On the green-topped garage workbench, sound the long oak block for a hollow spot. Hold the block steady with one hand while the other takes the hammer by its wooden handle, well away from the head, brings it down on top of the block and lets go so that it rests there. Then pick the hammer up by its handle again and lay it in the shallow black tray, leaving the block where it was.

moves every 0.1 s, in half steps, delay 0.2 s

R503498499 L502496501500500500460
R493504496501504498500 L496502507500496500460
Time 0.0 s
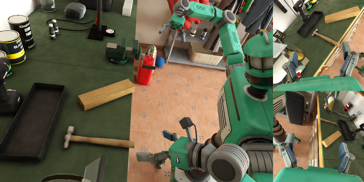C543 R567617484476548416403482517116e661607548 L532625327433557548567518572116e610636241

R480514487500508496500 L486510519503492499460
R460530477500516488500 L472524534503486499500
R442546469501524484500 L458536549506478499460
R431560464501530479500 L450546558507472500465
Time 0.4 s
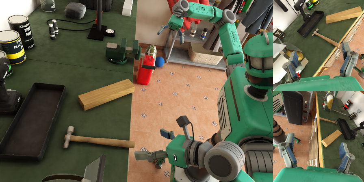C543 R563620482473549417404485522116e659605547 L529627330431557545563517575097e608633242

R430566461501532479500 L448552562508470498500
R432572462501532479500 L448558562508470498500
R435574464503532480500 L449564560508468498500
R438580467501534479500e439482462 L451568557508468498500
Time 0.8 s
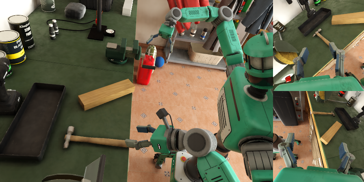C543 R548634474465555424409499542116e648599541 L517638342424556533547512587062e597621250

R442584469501534479500e435486460 L453572553508468498500
R447588472501534479500e433488456 L457576551508468498500
R450590474503534480500e432488451 L461578548508468498500
R456590475503532480500e431494448 L465578542507468500500
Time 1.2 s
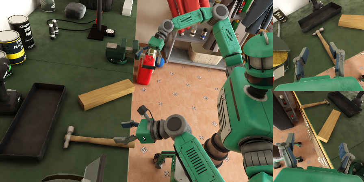C543 R534654467457562435424513563116e635595532 L506656355419556517524505597062e581613265

R462588479503530480500e434498447 L470576538507470500500
R470576484501526484500 L478566528507476500500
R480556487500520488500 L486548519504484500500
R492532495501512494500 L494526510503490499500
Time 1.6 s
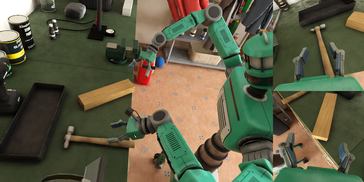C543 R526669463454568443438521576116e623594523 L500670361418557505506501600062e568615280

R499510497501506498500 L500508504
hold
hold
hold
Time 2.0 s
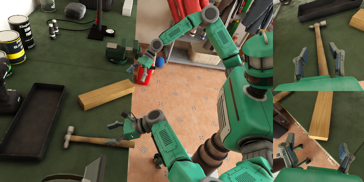C543 R525674463453570446443523579116e620594520 L499673363418557502502500600062e565616284

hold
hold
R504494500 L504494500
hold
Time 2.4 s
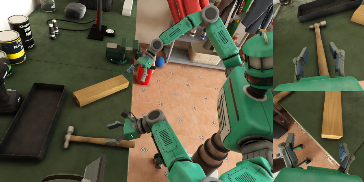C543 R525674463453570446443522579116e620594520 L499673363418557502502500600062e565616284

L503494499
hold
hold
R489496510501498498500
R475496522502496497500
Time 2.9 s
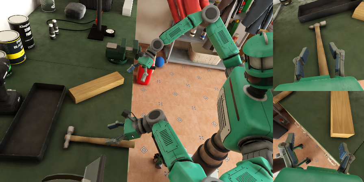C543 R525674463453570446443522579116e620594520 L499673362418557502502500600062e565616284

R455496535503494495500
R441496546505492496500
R431500547505490496500
R433506541503490495500
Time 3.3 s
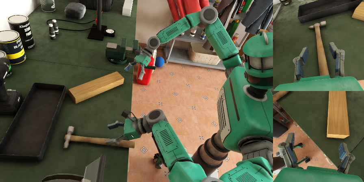C543 R518673468456572446441523578116e615598518 L499673362418557502502500600062e565616284

R447518517503494495500
R466528493e459542479 L503500499
R480532476 L503516499
R485530474 L503536499
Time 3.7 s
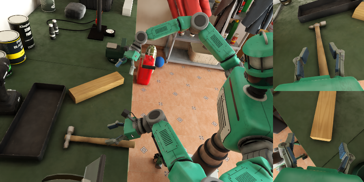C543 R505677473463575445438523575116e605607514 L499673363418557502502500600062e565616284

R487526475 L500552500
R488522481499500502460 L500556500
R495512490499500502460 L503546499
R502504497500500500460 L504532500
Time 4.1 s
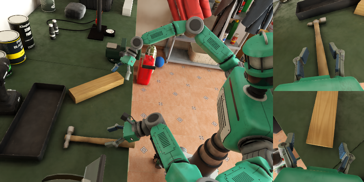C543 R502683469462575446438523575116e601611511 L499681362418557502502500600062e563620285

L504514500
R504496500502500501460
R503496499500500500460
R503496499500500500490 L502496501499500502460
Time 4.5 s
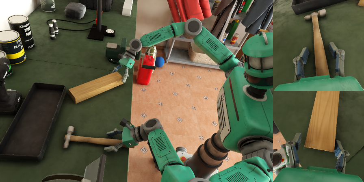C543 R502684468462575446438522575078e601611511 L499688362418557502502500600062e562623285

R503498499500500500490 L502496501499500502460
R503498499500500500490 L502498501500500500460
hold
hold
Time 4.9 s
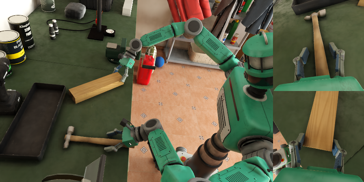C543 R501684468462575446438522575078e601611511 L499688362417556501502500600062e561623286

L503496499500500500460
L503496499500500500490
L503496499500500500490
L503496499500500500490
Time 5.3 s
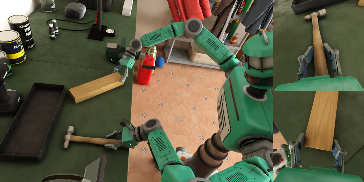C543 R501684468462575446438522575077e601611511 L499688362418556502502500600030e562623285

hold
hold
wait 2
L502476501
L502452501
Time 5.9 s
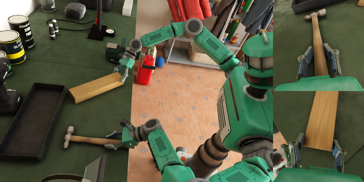C543 R501684468462575446438522575077e601611511 L499688362418557502502500600030e562623285

L503424502499500502500
L501410506e514466497
L499400525500496507500e505464519
L496412549500494507500
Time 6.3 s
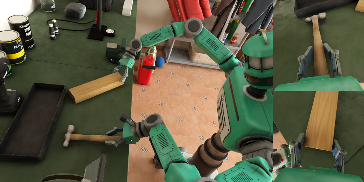C543 R502684468462575446438522575077e601611511 L499673363419559501502500600029e565617284

L493440583500492507500
L487466605500488507500
L488484615499486506500
L487488616500488507500
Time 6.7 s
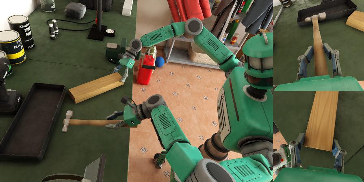C543 R502684468462575447438522575077e601611511 L497664377419558495495500600029e561609300

L488490615500488507500
L488492615501488506500
L488494615501488506500
L489496613500488507500
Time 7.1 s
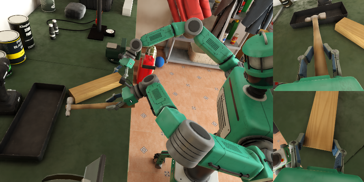C543 R502684468462575447438522575077e601611510 L494663401420558486484501599029e556610328

L487498612499486509500
L487498612499488509500
L486500609500488507500
L487498600500490507500
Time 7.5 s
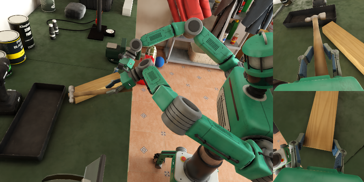C543 R502684468462575446438522575077e601611510 L491664424421558478473501596029e559616356

L489496578500492507500
L493496552499494509500
L496494521
hold
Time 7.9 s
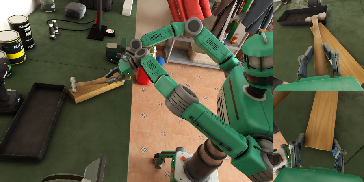C543 R502684468461575446438522575077e601611510 L489665442423558472467501594029e568627380

hold
hold
L502494497
hold
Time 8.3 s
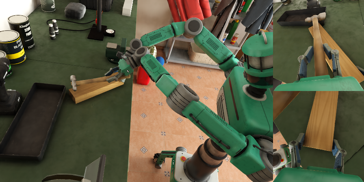C543 R502684468461575446438522575077e601611510 L489665443422557472467500594029e569628381

L502502497
L502516497
L502534497500502504500
L505544496
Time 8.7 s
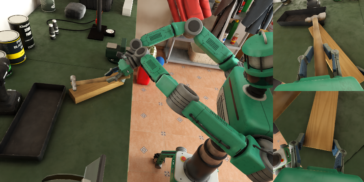C543 R502684468461575446438522575077e601611510 L489666443422556472467500594029e569629381

L503544495
L503534495
L502524497498502503532
hold
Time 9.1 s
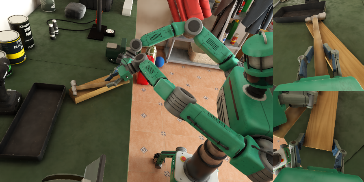C543 R502684468461575446438522575077e601611510 L489675443421555473468500595029e567633380

hold
hold
hold
hold
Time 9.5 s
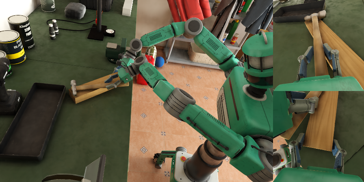C543 R502684468461575446438522575077e601611510 L489677443421555473468500595037e567633380

hold
hold
L504488498
L504468498
L502452497
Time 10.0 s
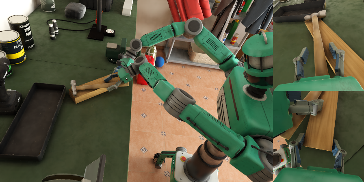C543 R502684468461575446438522575077e601611510 L489677443421555473468500595062e567633380

L500446496
L502460497
L504478498
hold
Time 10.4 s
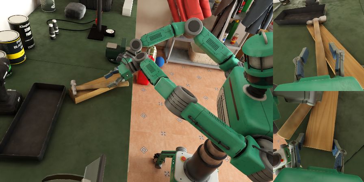C543 R502684468461575446438522575077e601611510 L489668443421555473468500595062e568629380

hold
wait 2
L501498494
L503498492
hold
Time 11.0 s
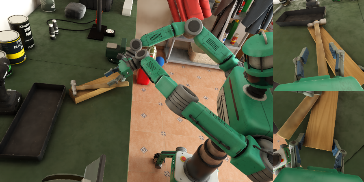C543 R502684468461575446438522575077e601611510 L489667442421555473468500595062e568629380

hold
hold
L502510497
L502524497
L502536497
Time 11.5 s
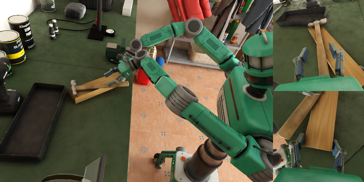C543 R502684468461575446438522575077e601611510 L489668442421555473468500595062e567629379

L502538497
L504532498
L504524498
L502512497
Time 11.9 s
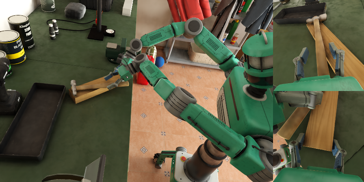C543 R502684468461575446438522575077e601611510 L489676442421555473468500595062e567633380

hold
L502498497
L502498497501502498460
L502498497501502498460
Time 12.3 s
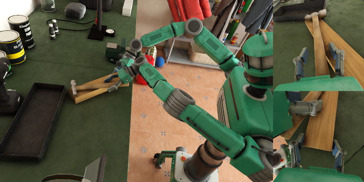C543 R502684468461575446438522575077e601611510 L489678442421555473468500595062e566633380

L502498497500500500460
hold
hold
L500498496500500500460
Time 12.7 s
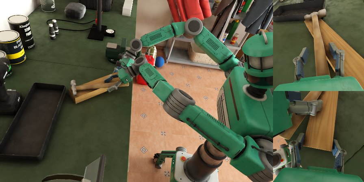C543 R502684468461575446438522575077e601611510 L489678442421555474469500595059e566633379

L500500496498500499471
hold
hold
hold
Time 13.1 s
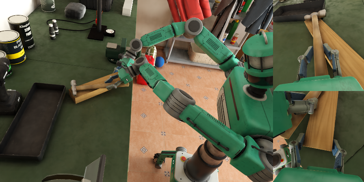C543 R502684468461575446438522575077e601611510 L489678442420555474469500595029e566633379

L500480496501500498500
L501460491501498498500
L503432480501494498500
R503498499498500499539 L504422463500490500500
L504434432500482504500
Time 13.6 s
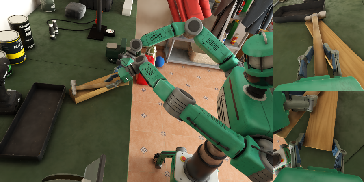C543 R502684468461575446438522575077e601611510 L489674442422557474468500595029e566630378

L506462403499472506500
L507480387499468506500
L509486383498468503500
L509490383498466503500
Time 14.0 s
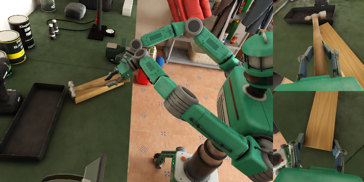C543 R502685469462575446438523575110e601611510 L490663424428558461452500588029e562621367

R504492498 L509492383498466503500
R511480509 L508494385498466503500e485486444
R520464522 L509496383498468503500e494470449
R533440537 L509496383497466505500e505458461
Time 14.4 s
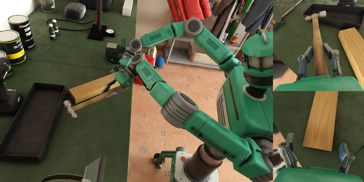C543 R502684469462575446438523575116e601610511 L491662404438558447435500576029e558617353

R546424547 L511498384497466505500e509458466
R561414542 L510498389496468502500e509464470
R574414529 L509500398496472502500e505476470
R584418512 L508498418495476504500e504484482
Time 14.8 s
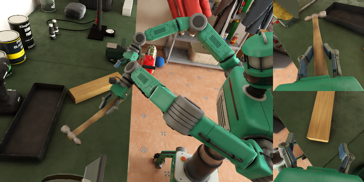C543 R509672477461575446438522575116e612601518 L492663381452558434419500559029e559608344

R592424500 L507498443495484504500e505490496
R596428494 L505496470496492502500e503494507
R596428494
R592428491
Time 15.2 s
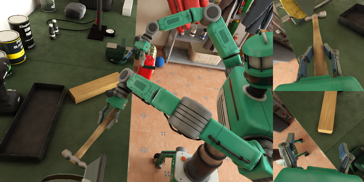C543 R526657479461575446438522575116e630588523 L493664367463558428411500546029e560604339

R587436493e576470510 L501496498495500504500
R570448494 L501494498494500506500
R548464495
R524480496
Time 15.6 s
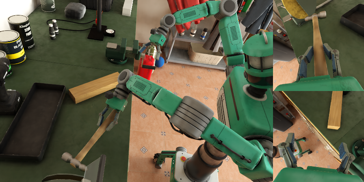C543 R544643478461574446438522575116e647581525 L493664366463558427411500545029e560604340

R509492496
hold
L502496497494500501500
hold
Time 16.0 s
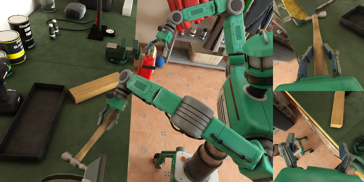C543 R548640478461575446438523575116e650580525 L493664366462557427411500546029e560604340

hold
hold
hold
R502496497
R503494495
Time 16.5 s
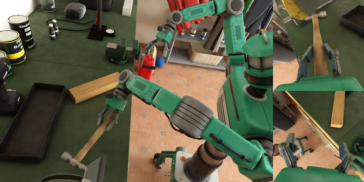C543 R548640478462575446438523575116e650580525 L493664366463557426411500546029e560604340

hold
hold
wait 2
B507498495
B519493487
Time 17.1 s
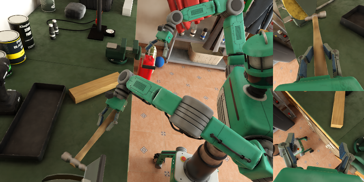C543 R548640477462575446438523575116e650579524 L493664366463557427411500546029e560604340

B532488477
B543483468
B553480461
L506492509495500504500 B559477457
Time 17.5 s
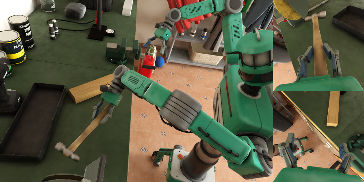C543 R541640493458575449444522580116e647580531 L478664386457557430415500552029e547604353

B562477456
B560477456
B556479459
R505496496 B548482464
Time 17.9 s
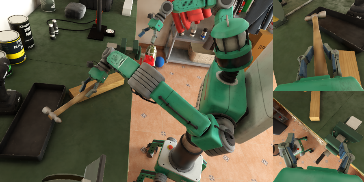C543 R534640520452575454453523585116e643580548 L460664420450556434421500561029e521604383

B539487472
B526491481
B512496491
hold
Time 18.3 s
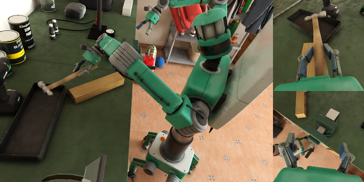C543 R530641541449575457460523589116e642579558 L448664448444556439426500567029e506604404

hold
hold
hold
hold
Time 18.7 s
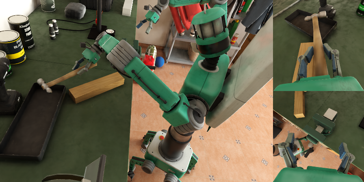C543 R530640540449575458460522589116e641579558 L448664447444557439426500568029e505604404

hold
hold
hold
hold
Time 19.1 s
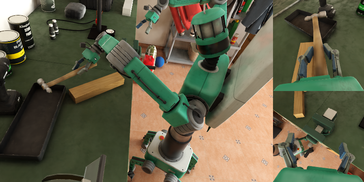C543 R531640541449575458460523589116e642580559 L448664448444556439426500568029e505604405

L492496479498494503500
L481496458498488503500
L468496431498480503500
L458496415496474502500
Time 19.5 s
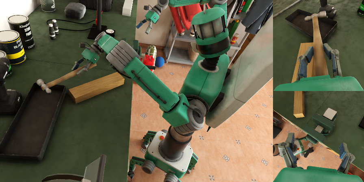C543 R531640541449575458460523589116e641580559 L446664445447556437424500565029e504604403

L452496402496470502500e483516475
L450496398498468503500e488512478
L450494398497468505500e487516483
L450492398495468504500e483528482
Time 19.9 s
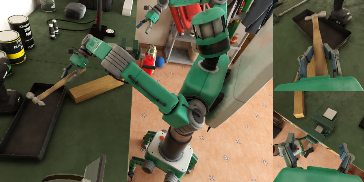C543 R530640540449575458460523589116e641580558 L435664423463557427411500545029e501606396

L450494398495470504500e478536482
L450496398496468502500e478544486
L452502399496470502500e475552494
L455510409496472502500e477562502
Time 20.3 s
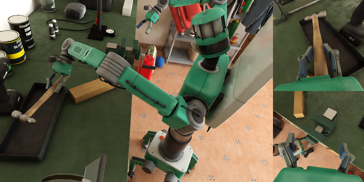C543 R530640540449575458460523589116e642580558 L425664406478557421403499526029e497611391

L468532433495480504500e479564508
L484552464494490501500e483562513
L496564488494498501500e488554516
L504562498e489548517
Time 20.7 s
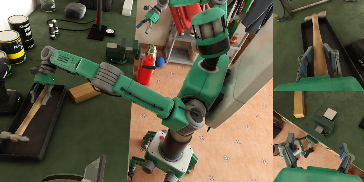C543 R530640540449575458460523589116e642579558 L417673391491557418401500511029e493622389

L506552501e494542517
L504540500e497538517
L504530500e497534517
L506522499e496530514
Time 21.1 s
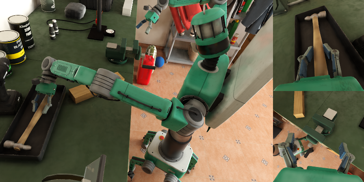C543 R530640540449575458460523589116e642580558 L417683391491557418401499511029e491628390

L506514501e498524511
Le498516511
hold
hold
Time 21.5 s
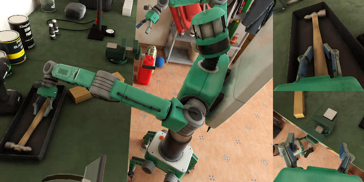C543 R530640540449575458460523589116e641580559 L417687391490555417401498511029e491631391

L504500498505498496522
hold
hold
hold
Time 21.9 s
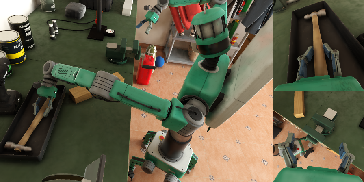C543 R530640540449575458460523589116e641580559 L417687391491557418401499510029e491631391

L504498498500500500500
hold
L504492498
L503480499
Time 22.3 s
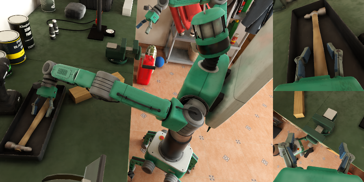C543 R530640540449575458460523589116e641580559 L418687391492557418401500510052e491631391

L503462499
L503438499
L505418496
L514406497503500499500
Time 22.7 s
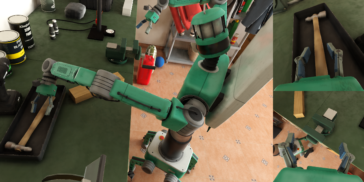C543 R530640540449575458460523589116e641580559 L417681391491557418401500510052e491627390

L526404495506500499500
L549416493513500498500e527412460
L570432489520500498500e535400444
L581448487523500498500e541404438
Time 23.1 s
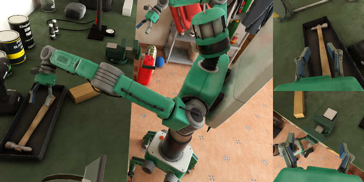C543 R530640540449575458460523589116e641580559 L424661391491562422401500511052e495613384

L580462488523498498500e540424440
L565476491518498497500e530450452
L544484494514498497500
L523492498
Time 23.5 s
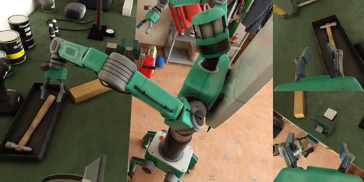C543 R531640540449575458460523589116e641580559 L437655389492571430401499511052e503595370

hold
hold
hold
hold
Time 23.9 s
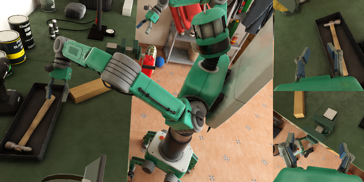C543 R530640540449575458460523589116e641580559 L440654388493574433401500510052e504593368

hold
L503496499
L503496502
hold
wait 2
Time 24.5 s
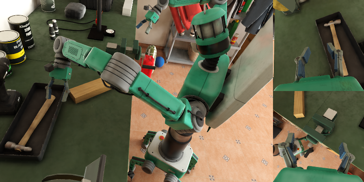C543 R530640540449575458460523589116e641580559 L440654389493573433401500510052e504593368

hold
hold
hold
hold
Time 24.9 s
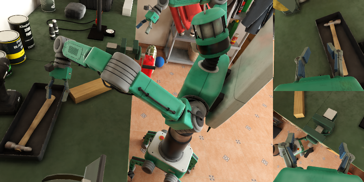C543 R530640540449575458460523589116e641580559 L440654389493574433401500510052e504593368

hold
hold
hold
hold
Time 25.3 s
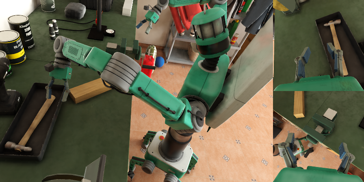C543 R530640540449575458460523589116e641580559 L440654389493574433401500510052e504593368

done
